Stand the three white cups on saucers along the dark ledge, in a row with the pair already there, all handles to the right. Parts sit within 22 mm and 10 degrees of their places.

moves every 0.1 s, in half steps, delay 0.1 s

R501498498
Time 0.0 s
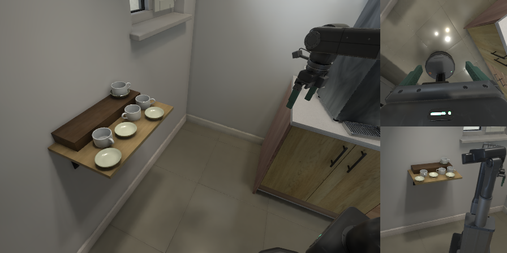C539 R612593405500600500583500556110e638502322

B503500502
B510500508
B520500516
B530501525
B539501532
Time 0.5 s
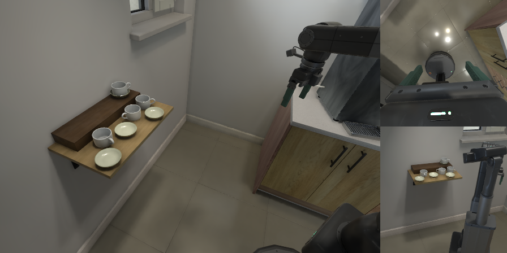C539 R605592408500600500581500558110e635502325

B547502538
B554502543
B559502548
B563503552
B566504555
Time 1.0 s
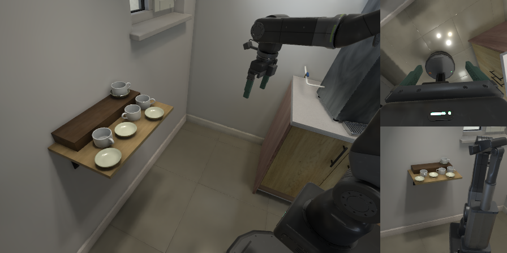C539 R569593420500600500571500571110e613502342

B568504556
B568503555
B566503553
B562503551
B557503548
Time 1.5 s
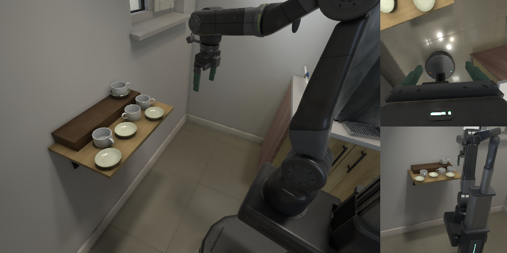C539 R519593427500600500555500584110e579502360

B551502543
B545502537
B537501530
B528500522
B518500514
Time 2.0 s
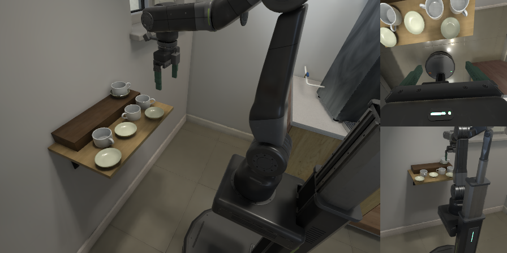C539 R485593425500600500542500591110e552502367

B508500507
hold
hold
R500500500
hold
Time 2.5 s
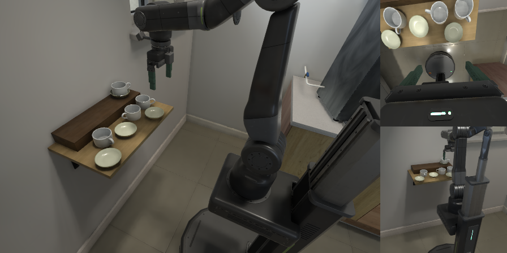C539 R481592425500600500540500592110e548502368

hold
hold
R497510507501504503500
R491524518503508504500
R484544534504512506500
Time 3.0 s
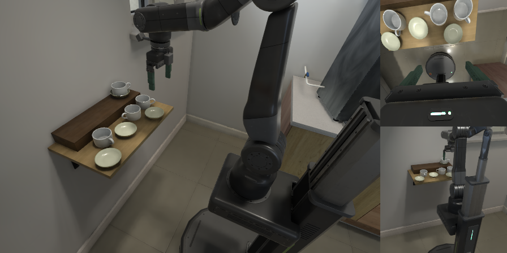C539 R480595427499600501543500590110e546503370

R477558549505518509500
R474570554506522512500
R474574554507522512500
R477576553507522512500
R478576547508522511500
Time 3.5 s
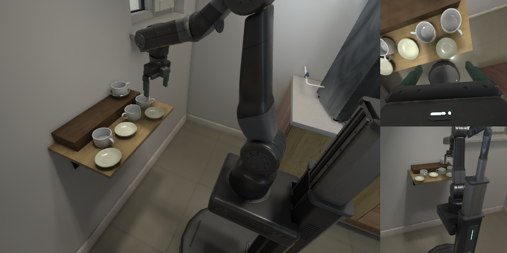C539 R473612440491599506558500582110e536507378

R483564536509518509500
R489548524507514508500
R498526510
R499508502
R501500498
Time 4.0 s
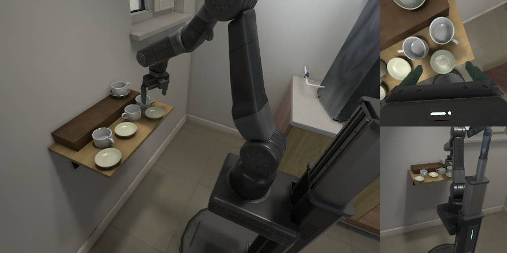C539 R470626447486598513567500574110e528512385

hold
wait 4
R504496497
hold
hold
hold
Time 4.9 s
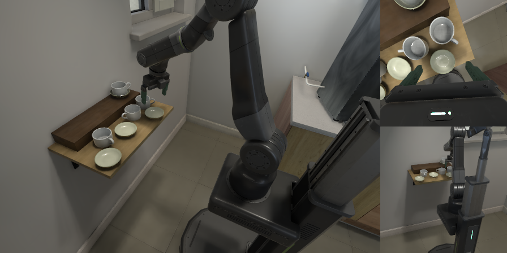C539 R470625447486598513567500574110e528512385

R501514494
R501532489
R501558489
R501576494
R502570496
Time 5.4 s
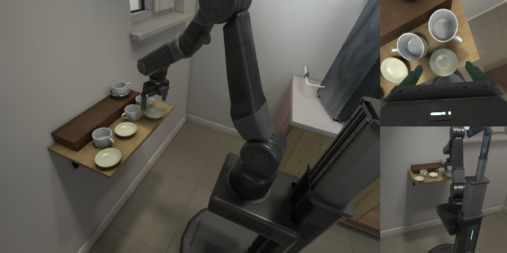C539 R470637445486598513567500574110e522516388

R504552497
R503534499
R503524499502502501471
R501514498
R501506498500500500500
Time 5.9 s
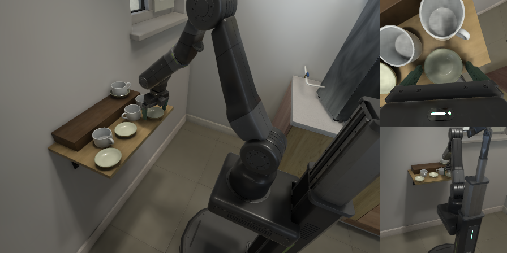C539 R470647445486598513568500573107e517519391

hold
hold
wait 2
R501488498
R501474498
R501452498
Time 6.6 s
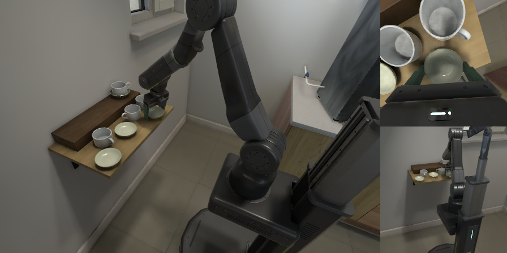C539 R470646445486598513568500573093e518519391

R498434499
R485422499500506500500
R464422496500512500500
R436444494500514500500
R410470493500516500500
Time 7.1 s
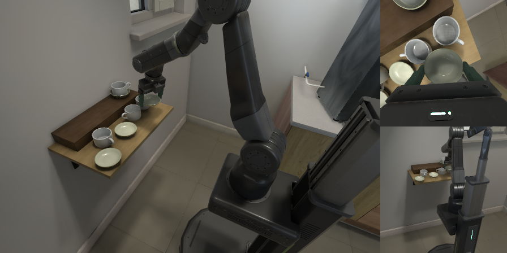C539 R464628445487598514572500569093e524514385

R399488494500518500500
R397494493502518501500
R399498494501518503500
R399498494499518502500
R401498493499518502500
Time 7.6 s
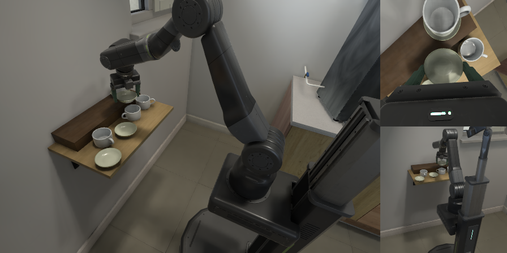C539 R436626443490598516583500556093e509522385

R408498494500516500500
R429498495502512501500
R457498497501508503500
R481498498
hold
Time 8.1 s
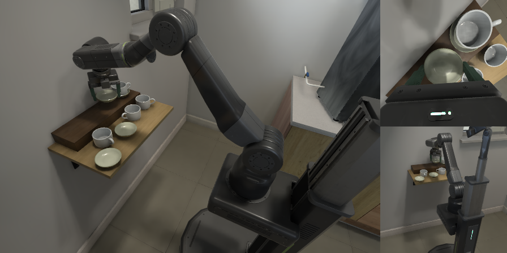C539 R417626442491598517589500546093e495535386

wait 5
R502498501
hold
hold
hold
R503510499
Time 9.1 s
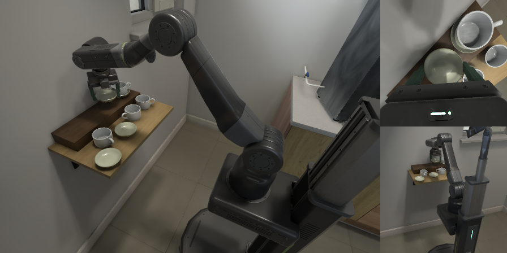C539 R417626443491598517589500546093e495535386

R503522499
R503528499
R501528498
R501522498
R503514499
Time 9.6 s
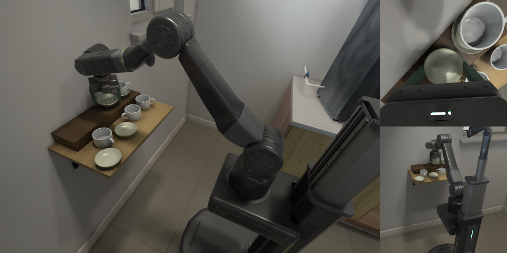C539 R417633443491598517589500546093e493537387

R503506499
R502504501500500500511
hold
hold
hold
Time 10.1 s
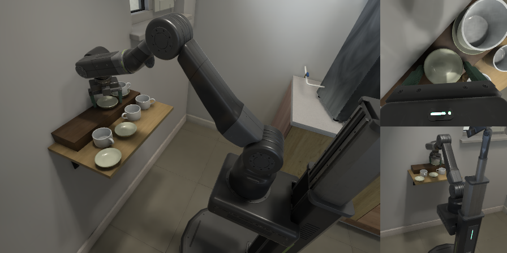C539 R417634443491598517589500546104e492538387

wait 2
R503488499
R503476499
R508460502500496500500
R516452508500492500485
R544462525500486500500
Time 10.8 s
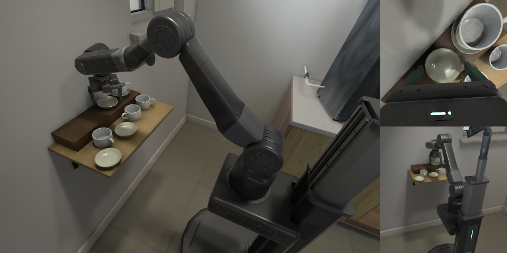C539 R417630443491598517588500547104e494536387

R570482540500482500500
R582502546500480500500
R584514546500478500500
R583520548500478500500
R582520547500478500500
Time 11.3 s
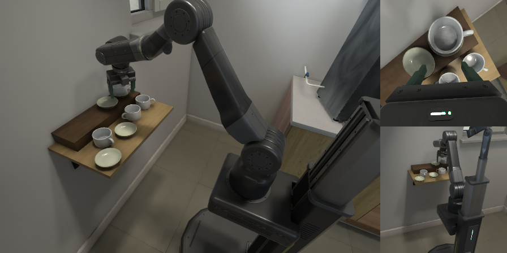C539 R437627454487598515578501563089e507527393

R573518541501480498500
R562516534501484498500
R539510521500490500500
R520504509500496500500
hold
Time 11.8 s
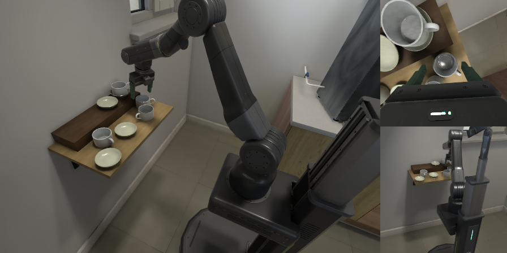C539 R452632463486598513568500574089e513525397

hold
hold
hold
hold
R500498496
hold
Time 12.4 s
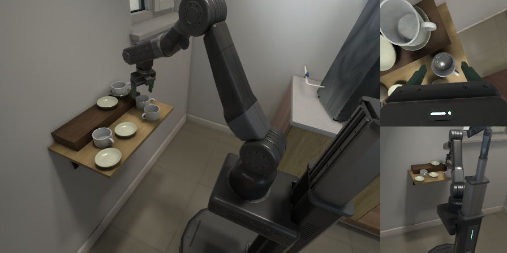C539 R453632464486598513567500574089e513525398

hold
hold
R503512499
R503526499
R501536498
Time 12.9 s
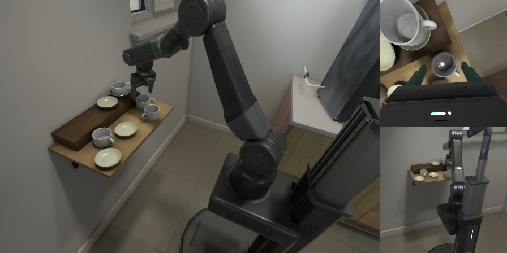C539 R453634464486598513567500574089e513525398

R501538498
R501534498
R501524498502500501471
R503512499
R501504498
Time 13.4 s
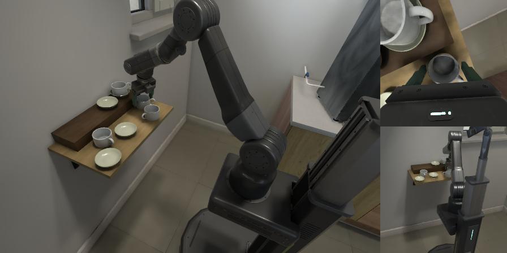C539 R452643464486598513567500574089e509529400

hold
hold
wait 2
R503490499
R503474499
R501448498
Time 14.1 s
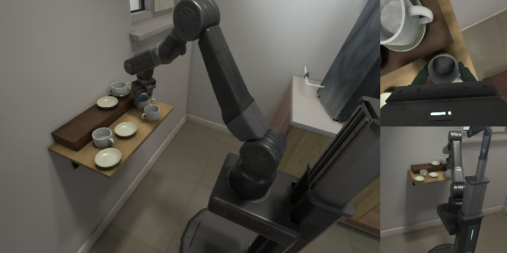C539 R453641464486598513567500574071e510528400

R501430498500498500500
R499422497500486500500
R496424494500476500500
R485430489500468500500
R476438484500464500500
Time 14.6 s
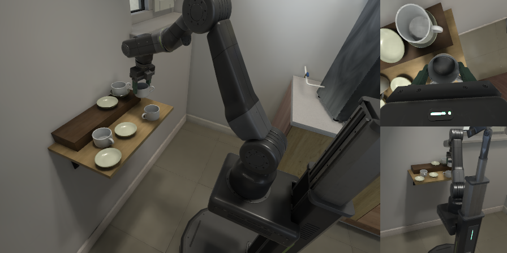C539 R451621463484598511555500584071e516522395

R465450477500462500500
R455462470500462500500
R447476466500462500500
R444486465500462500500
R444494465500464500500
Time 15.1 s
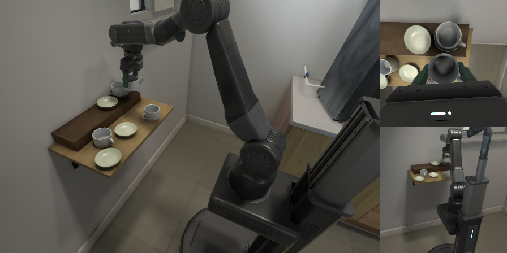C539 R440613456482598505525500597071e514522393

R442498464499464502500
R444502465499462502500
R444504465500462500500
R446510465500464500500
R449514467500466500500
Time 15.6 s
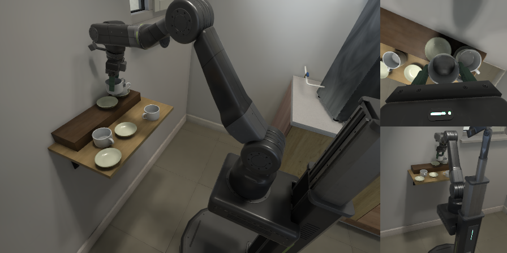C539 R422614445482598497486500599071e503530392

R464512474500474500500
R477508483499482502500
R493502492
hold
R503496499502500501500
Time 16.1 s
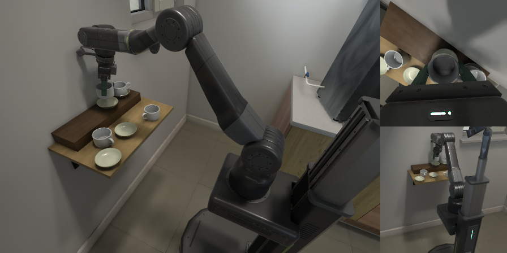C539 R416617442482598494472500596071e499534391

hold
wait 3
R502498501
hold
hold
hold
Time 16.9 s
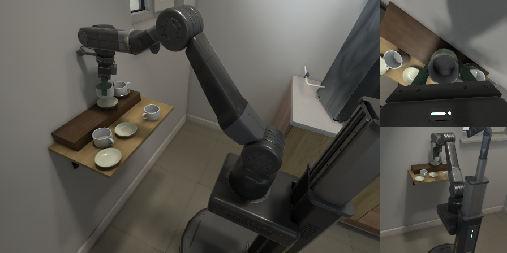C539 R416617442482598495472500596071e499533391

R503514499
R503530499
R501540498
R501540498
R503532499
R503520499
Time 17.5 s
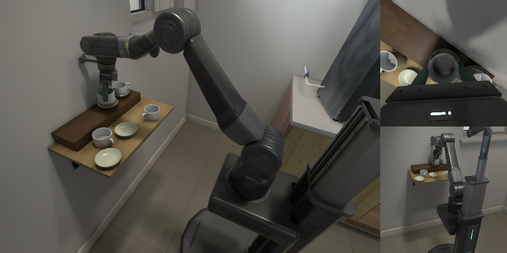C539 R416625442482598495472500596071e497536392

R503506499
R501502498500500500514
hold
hold
hold
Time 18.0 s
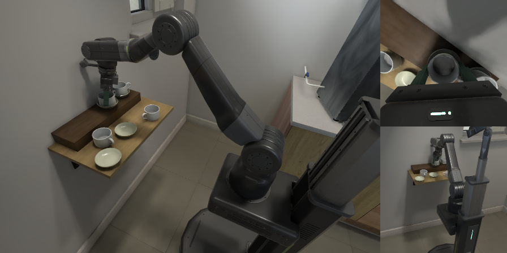C539 R416628442482598495471500596085e496537393

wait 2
R503488499
R503472499
R503450499
R509436491
R533452463
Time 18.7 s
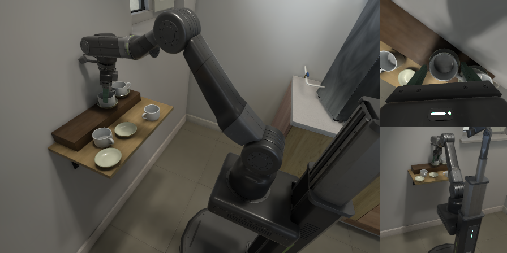C539 R416622442481598495472500596085e498535392

R558476432500500500525
R569504420
R570524422
R565544427
R561554432500498500500
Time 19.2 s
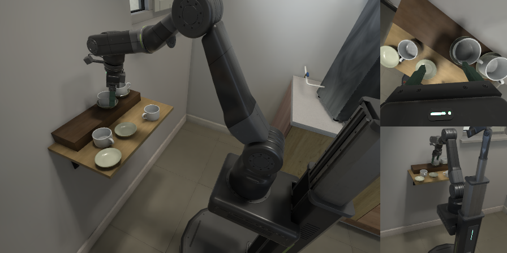C539 R430619426481598495472499596104e510520382

R553554439
R546544449
R529528467
R514512484
hold
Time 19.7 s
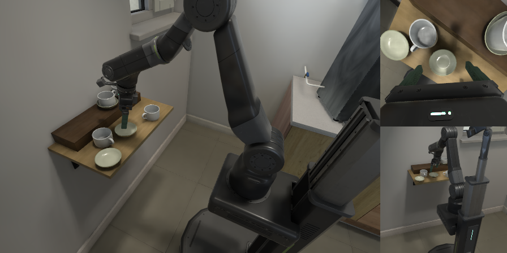C539 R443631411481598495471499596110e515516375

hold
hold
R502510501
R502524501
R502542501
R503552499
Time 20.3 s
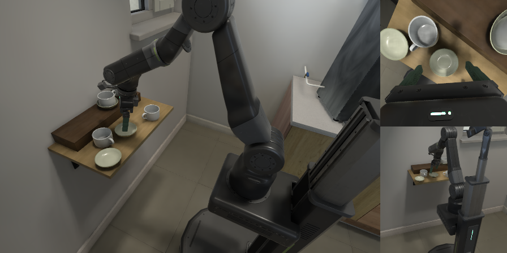C539 R443635411481598495471500596110e514517376

R503548499
R501534498
R503524499
R503518499500500500471
R502512501
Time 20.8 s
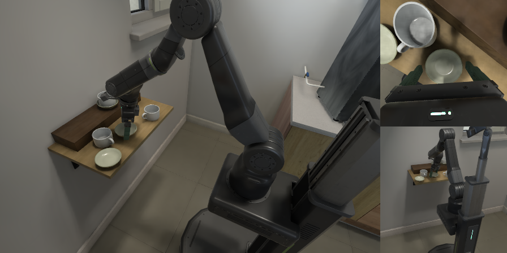C539 R443646411481598495471500596110e507522378

hold
hold
R501498498
hold
hold
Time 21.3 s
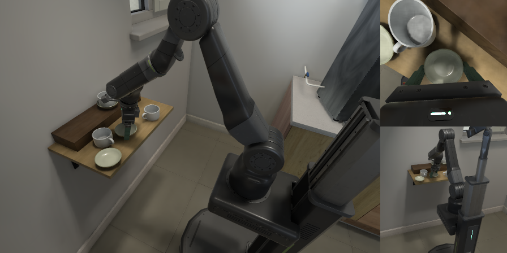C539 R443648411482598495471500596093e507522378

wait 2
R503490499
R503476499
R503458499
R500442500
R490426502500498500500
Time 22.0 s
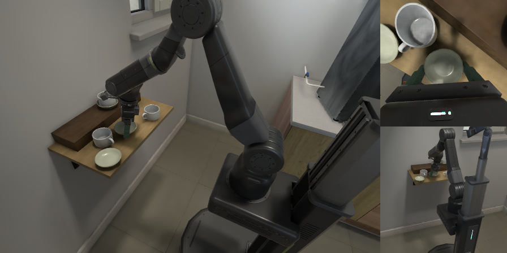C539 R443643411481598495471500596093e510520377

R475422506
R446442512500496500500
R419468517500494500500
R407488520500494500500
R407494520500494500500
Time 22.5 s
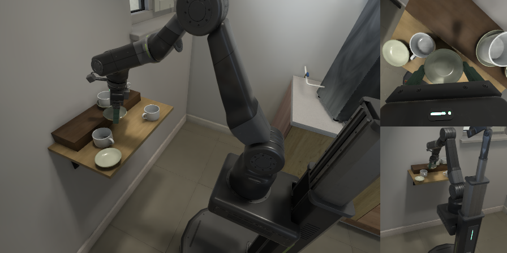C539 R432627413482598494468500595093e510520377

R409496519499494502500
R417498516499494502500
R437498512
R461498508502498501500
R483498503
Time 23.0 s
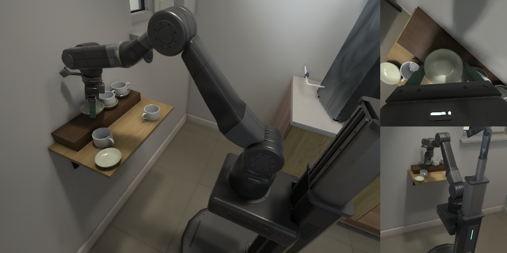C539 R408627418483598493463501593093e494534381

hold
R502498501499500502500
hold
hold
R503510499
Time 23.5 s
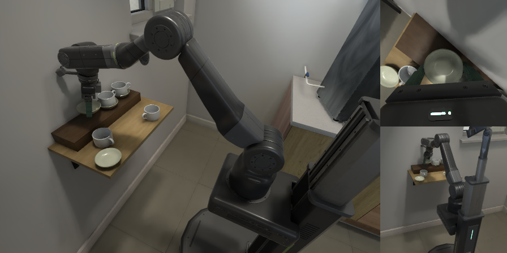C539 R406627419482598493463500593093e493535381

R503522499
R503530499
R503528499
R503522499
R503514499
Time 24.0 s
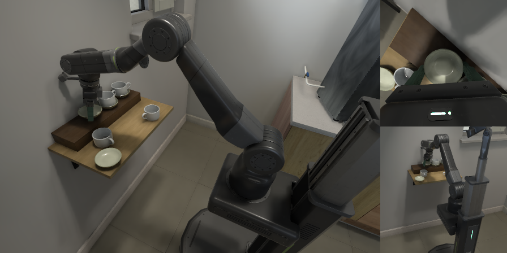C539 R406633419482598493463500593093e491537382

R502508501
R502504501500500500511
hold
hold
hold
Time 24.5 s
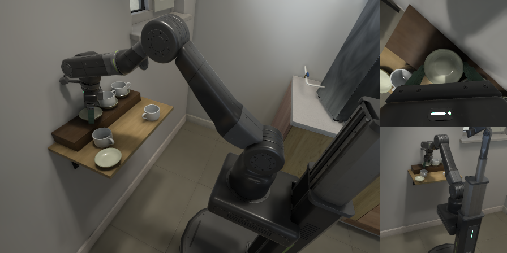C539 R406635419482598493463500593093e490538382

hold
hold
R501486498
R503472499
R506452501
R512438503500498500485
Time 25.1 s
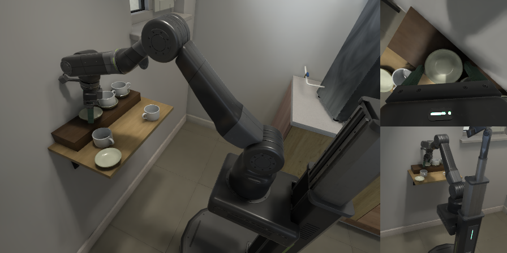C539 R406633419482598493463500593104e491537382

R527438508500486500500
R546450515500472500500
R559466521500464500500
R565482522500462500500
R567494523500462500500
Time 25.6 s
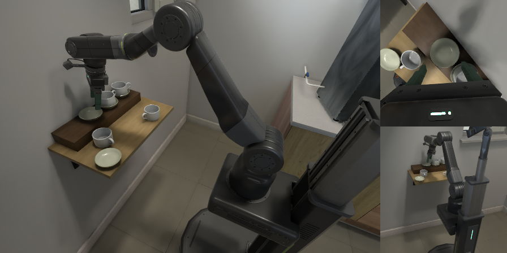C539 R415619422483598490447500585089e499529382

R569498524500464500500
R567502523500464500500
R567508523501462498500
R567512523501462498500
R568516521500464500500
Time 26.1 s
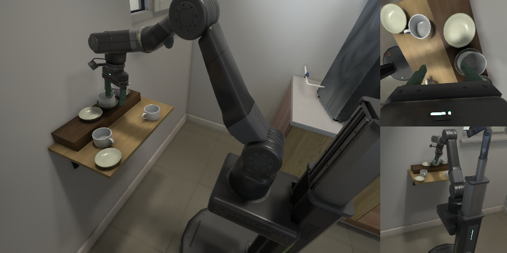C539 R435620429489598485418500557089e509523387

R567518523500464500500
R565520522500462500500
R565522522501462498500
R565524522501464498500
R563524521500464500500
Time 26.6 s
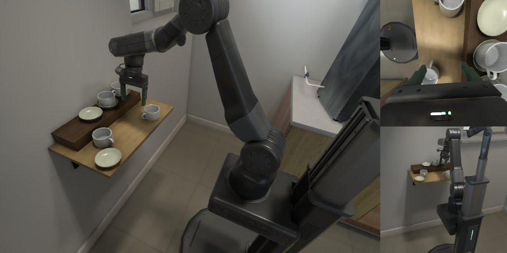C539 R453626435495598482403500525089e514521391

R563522521500464500500
R558520518500466500500
R548516516500472500500
R529510509501482498500
R514504502501492498500
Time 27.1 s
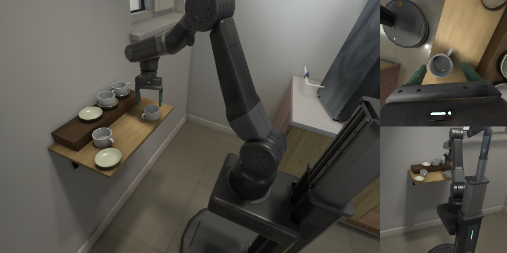C539 R467631441501598481400500496089e517521395

hold
hold
hold
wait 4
R501512498
R501528498
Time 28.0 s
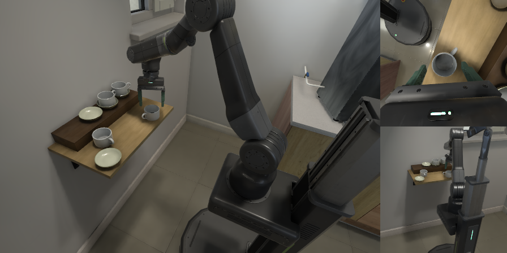C539 R468633441502598481400500494089e517521395

R499538497
R501538498
R501532498
R504524497502500501471
R501512498
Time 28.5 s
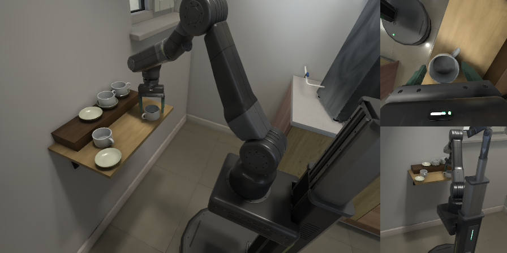C539 R468642441502598481400500494089e514524397

R501504498
hold
hold
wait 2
R501488498
R501476498
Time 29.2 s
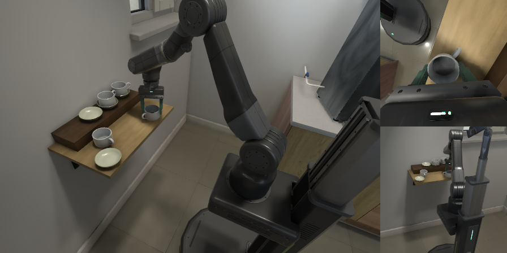C539 R468643441501598481400500494072e513525398

R501458498500506500500
R503450499500512500500
R503452499499522502500
R501456498499534502500
R498460499500538500500
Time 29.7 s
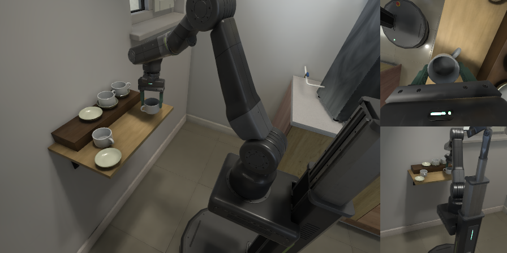C539 R468632441498598481400499507072e518521395

R498460499500538500500
R495462496500538500500
R494462495500538500500
R487464494500538500500
R483464494500538500500
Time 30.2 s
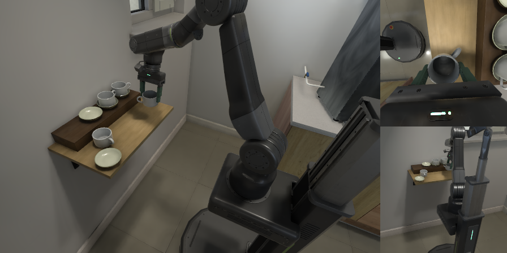C539 R466622440492598483409500542072e523516391

R478468490500538500500
R475472488500538500500
R472478489500536500500
R470484488500536500500
R467488486499538502500
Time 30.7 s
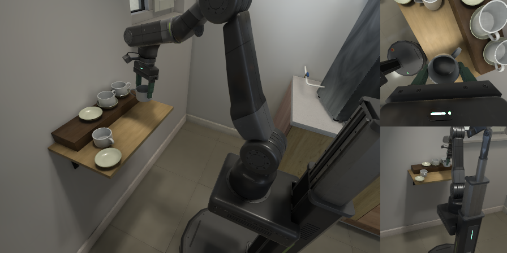C539 R459615438487598487430500572072e525514387

R465490486499538502500
R467492486500538500500
R467496486500538500500
R467498486500538500500
R465498486500538500500
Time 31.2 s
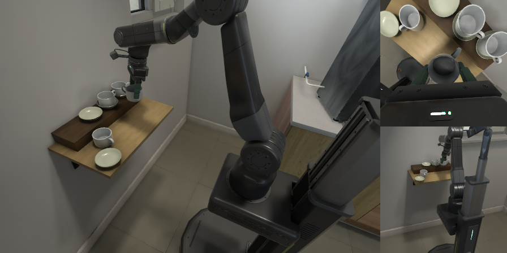C539 R448613434482598493464500593072e522514384

R467498486500538500500
R467496486501538503500
R467496486501538503500
R467498486500538500500
R466498488500538500500
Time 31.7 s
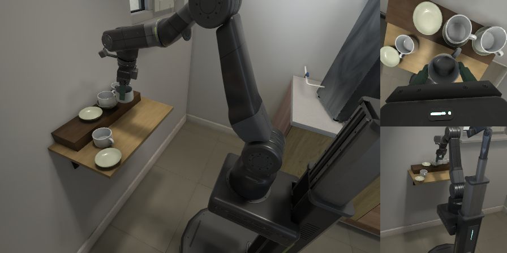C539 R440613431480598499496500600072e519515381

R467498486500538500500
R467498486500538500500
R467498486500538500500
R467498486499538502500
R467498486499538502500
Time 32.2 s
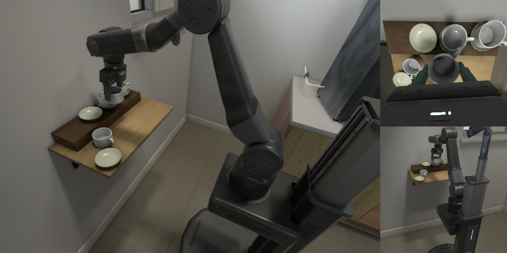C539 R430613428482598506532500595072e513518379

R468498487500538500500
R468502487500538500500
R467502486502538501500
R468502487500538500500
R468502487500538500500
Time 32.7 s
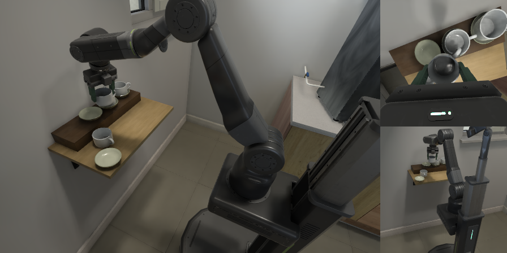C539 R420614424486598512564500577072e506523377

R468504487499538502500
R467504486499538502500
R468506487500538500500
R468508487502536501500
R472508489502534501500
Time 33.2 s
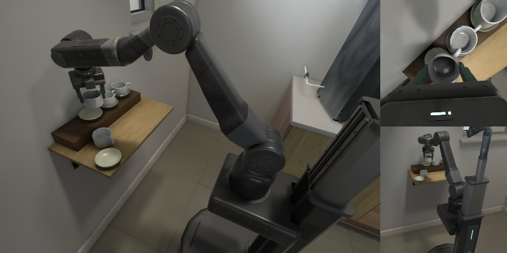C539 R410616421491598517589500546072e495531374

R480504491500528500500
R487502494500518500500
R495500497500508500500
hold
hold
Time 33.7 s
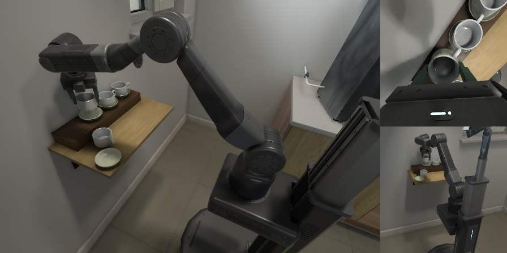C539 R406617419494598518595500532072e491535374

hold
hold
hold
R504498502
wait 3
R503512499
R503528499
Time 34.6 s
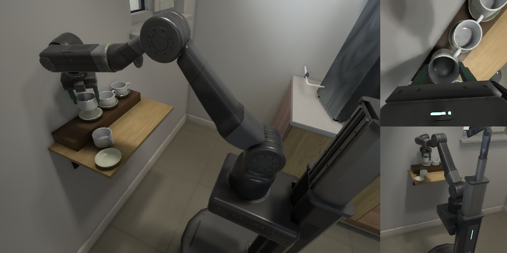C539 R406617420494598518595500532072e492535374

R503540499
R503540499
R504532500
R502518501
R502508501
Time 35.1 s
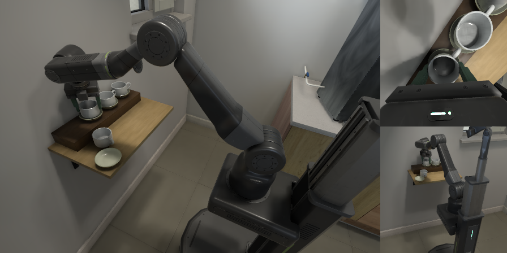C539 R406627419494598518595500532072e489537374

R503504499500502500513
hold
hold
hold
hold
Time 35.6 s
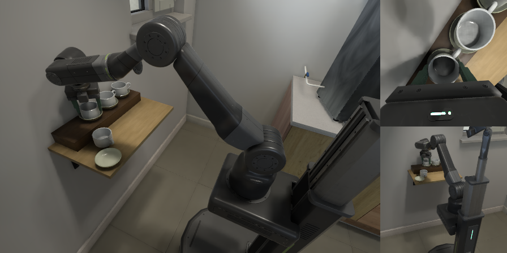C539 R406629419494598518595500531083e489538374

R502498501
hold
hold
R503488499
R503474499
R508454493499498502500
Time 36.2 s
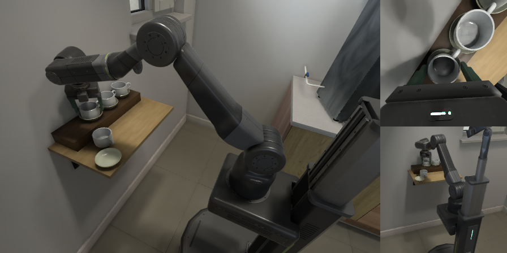C539 R406626419494598518595500531085e490537374

R516444481
R534464452500498500500
R549496424501498498525
R557514412500498500500
R559522413500496500500
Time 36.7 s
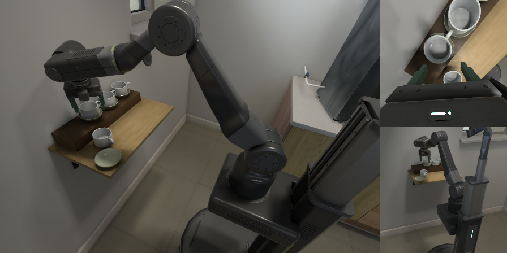C539 R416621405493598518594500533085e500526366

R559528413
R559528413500498500500
R559526413500496500500
R558526415
R552524423498498499500
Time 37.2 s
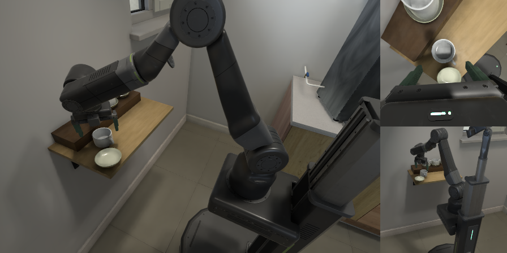C539 R432629381493598519593500536110e509518355

R543520436498498499500
R530512461
R515504483
R504500495
hold
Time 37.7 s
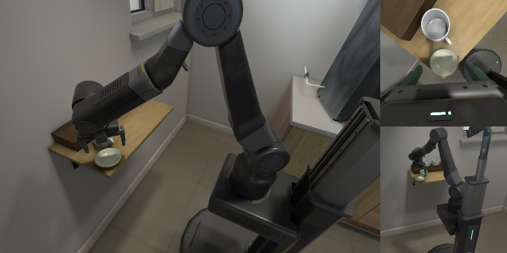C539 R438632371493598518593500537110e512516351

hold
R504510502
R503524499
R503542499
R502552501
R502546501
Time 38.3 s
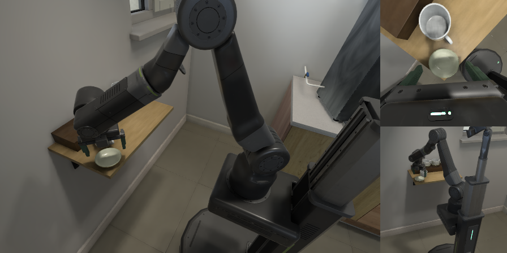C539 R438639371493598518593500537110e507519350

R502534501
R504524500
R504518500499500502471
R502510501
R502504501
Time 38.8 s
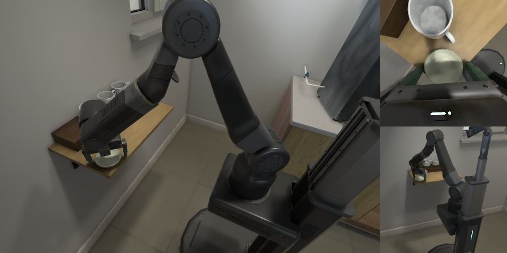C539 R438647371493598518593500537110e504522350

R502500501
hold
hold
hold
hold
R502490501
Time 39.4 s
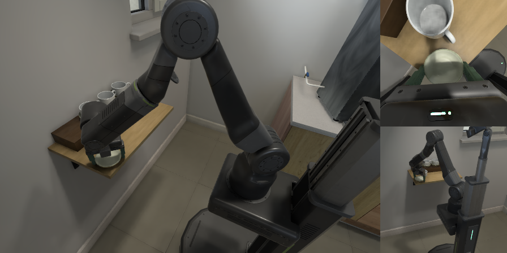C539 R438648371493598518593500537091e503522350

R502478501
R503458499
R502440501
R492426507500498500500
R479422517
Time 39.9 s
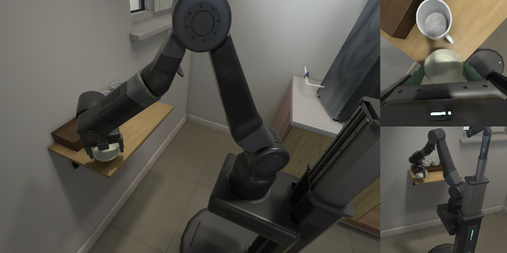C539 R437635371492598518593501538091e510517351

R455442530501496498500
R431466543500494500500
R421486551500496500500
R418494552500496500500
R418498552502494501500
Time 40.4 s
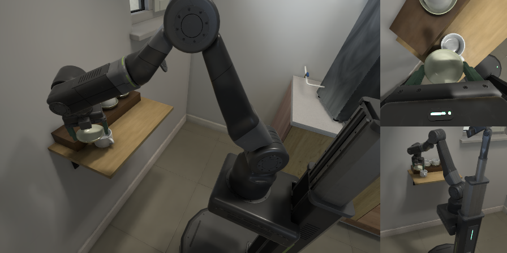C539 R421627381493598517591500541091e505521355

R421498551
R424498548501496503500
R428498545499496502500
R446498534499496502500
R467498524
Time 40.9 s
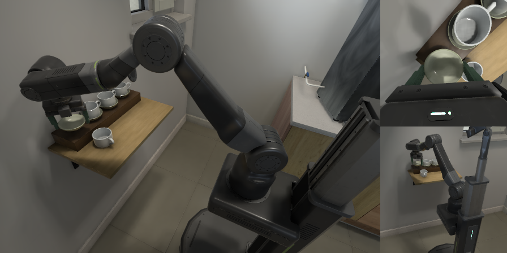C539 R399627394492598517589500545091e489535361

R486496511
hold
hold
hold
R502510501
R502522501
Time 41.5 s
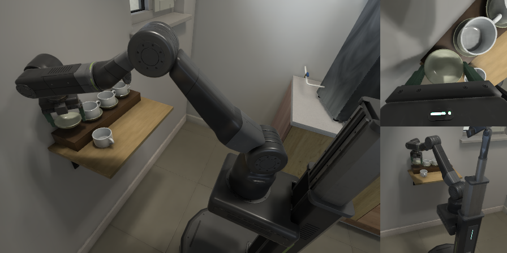C539 R396627396491598517589500545091e486539363

R502528501
R502528501
R502524501
R503516499
R504506500
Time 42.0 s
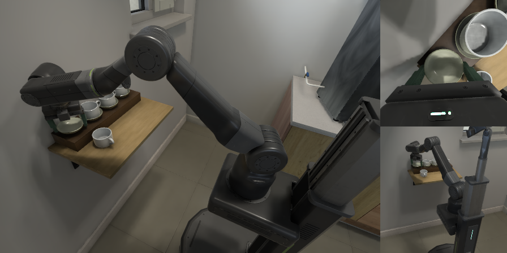C539 R396634396491598517589500545091e484542363

R504502500500500500513
R502500501
hold
hold
hold
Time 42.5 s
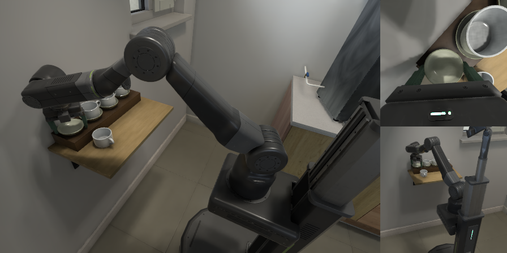C539 R396635396491598517589500545097e484542363

hold
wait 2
R502488501
R504476502
R507458499
R516446499500500500484
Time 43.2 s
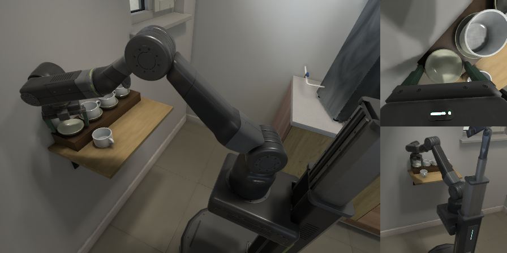C539 R397631396491598517589500545104e485540363

R548458496500502500500
R582478495500504500500
R598496493500506500500
R596510492500506500500
R583526493500506500500
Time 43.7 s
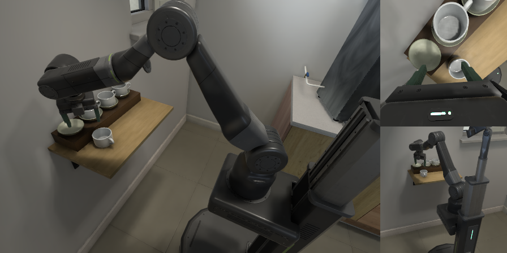C539 R416626394491598518591501542088e500525362

R564534495
R539526496499502497500
R519512498
R507504499500502500500
hold
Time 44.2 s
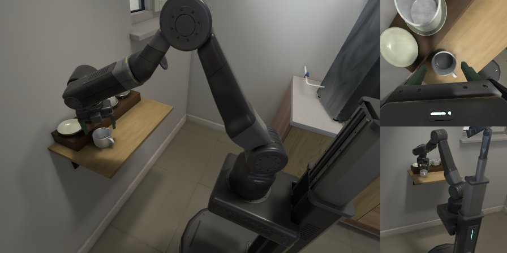C539 R426632393492598517592500540088e503522361

hold
hold
R502512501
R502528501
R502538501
R502538501
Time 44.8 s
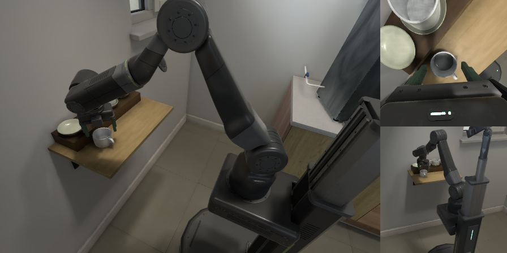C539 R426637394492598518592500539088e501524362

R502532501
R502522501500500500472
R504514500
hold
hold
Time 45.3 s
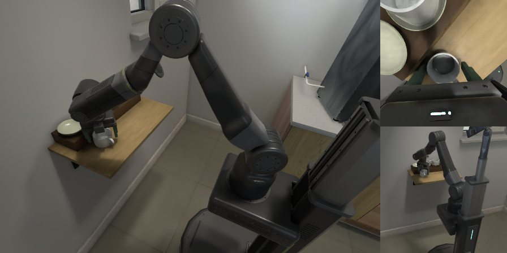C539 R426643394493598518592500539088e498527362

R500498500
hold
hold
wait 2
R502488501
R503474499
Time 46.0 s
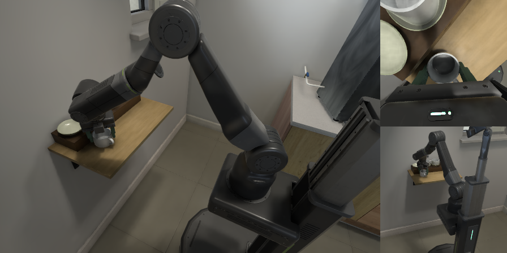C539 R426642394493598518592500540071e498526362

R503458499500494500500
R503452499500486500500
R502454501500476500500
R502462501500466500500
R500464500500462500500
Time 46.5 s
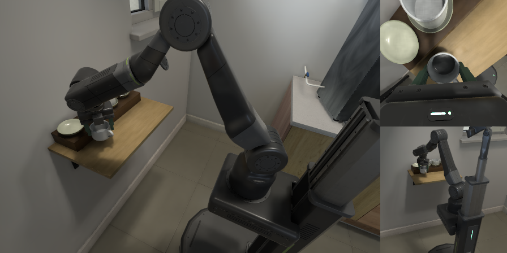C539 R426632393490598516586500552071e503522362

R500466500500462500500
R497466501500462500500
R493468501500462500500
R487470500500462500500
R484472501500462500500
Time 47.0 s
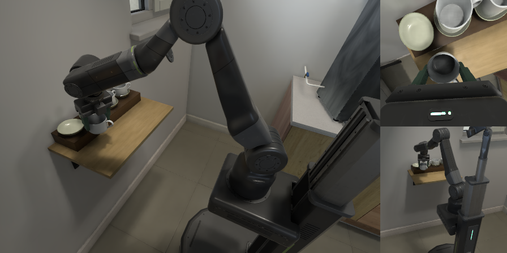C539 R424623393485598511558500581071e508519363

R479474501499462502500
R477478502499462502500
R474484503500462500500
R471488502500462500500
R471490502500462500500
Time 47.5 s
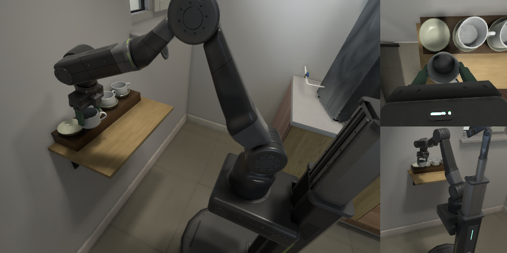C539 R416618394482598505525500597071e506520364

R471492502500462500500
R470494503502462501500
R470496503501462503500
R471494502499462502500
R472496502500462500500
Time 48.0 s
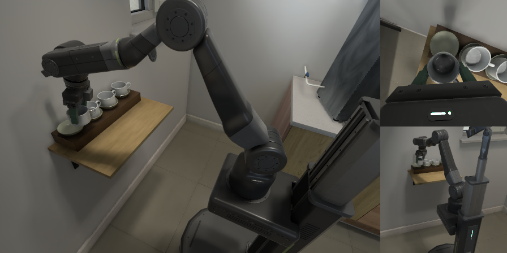C539 R407617394481598498489500599071e500525367

R470498503500462500500
R471498502500462500500
R472498502500462500500
R472498502499464502500
R479498501499474502500
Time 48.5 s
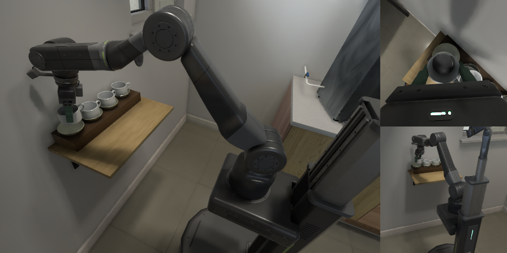C539 R399617395483598491454500589071e492533369

R488496501500482500500
hold
R500498500
hold
hold
R502512501
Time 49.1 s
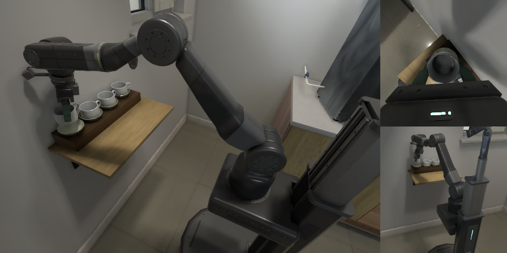C539 R397617395484598490447500585071e490535370

R502528501
R502540501
R502542501
R504532500
R504518500
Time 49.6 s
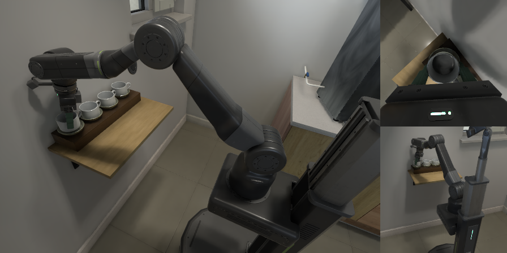C539 R397627395484598490447500585071e488538370

R502506501
R502504501500500500514
hold
hold
hold
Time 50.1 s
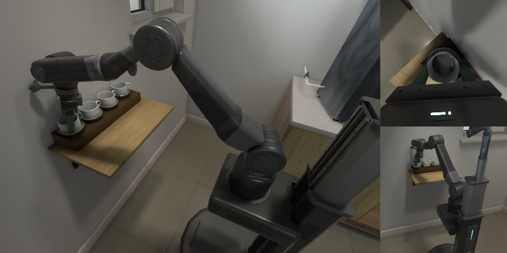C539 R397629395484598490447500585071e488538370

hold
hold
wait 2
R503488499
R503478499
R503460499
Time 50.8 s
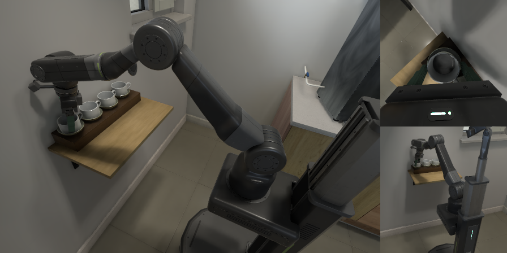C539 R397627395484598490447500585085e488538370

R504446500
R516430494
R533426487500500500525
R555438477
R574458471
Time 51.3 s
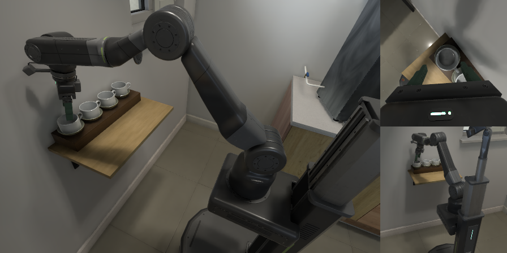C539 R401611393484598490447500585085e494531369

R585478465
R585492465
R577498468
R566498473
R542498482
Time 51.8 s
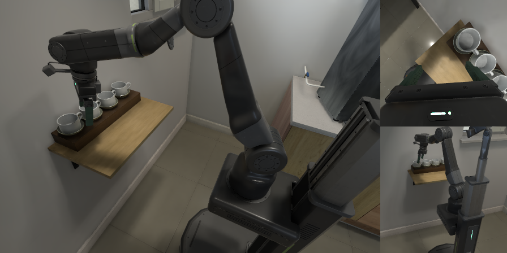C539 R423608384483598490447500585110e513516364

R521498492
hold
hold
hold
hold
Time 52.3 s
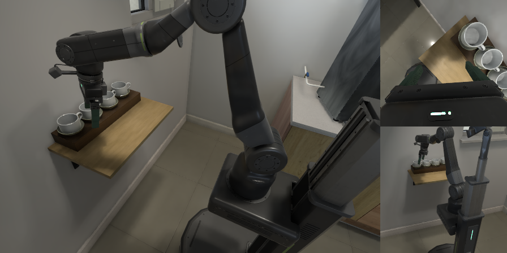C539 R427608383484598490447500585110e517513362

hold
hold
hold
hold
hold
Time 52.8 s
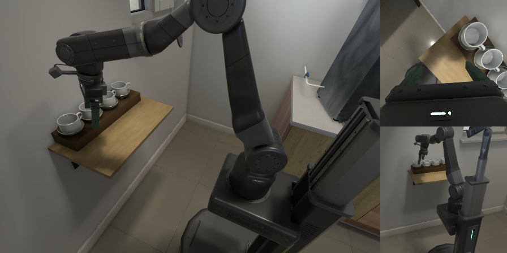C539 R427608383484598490447500585110e517513362

done
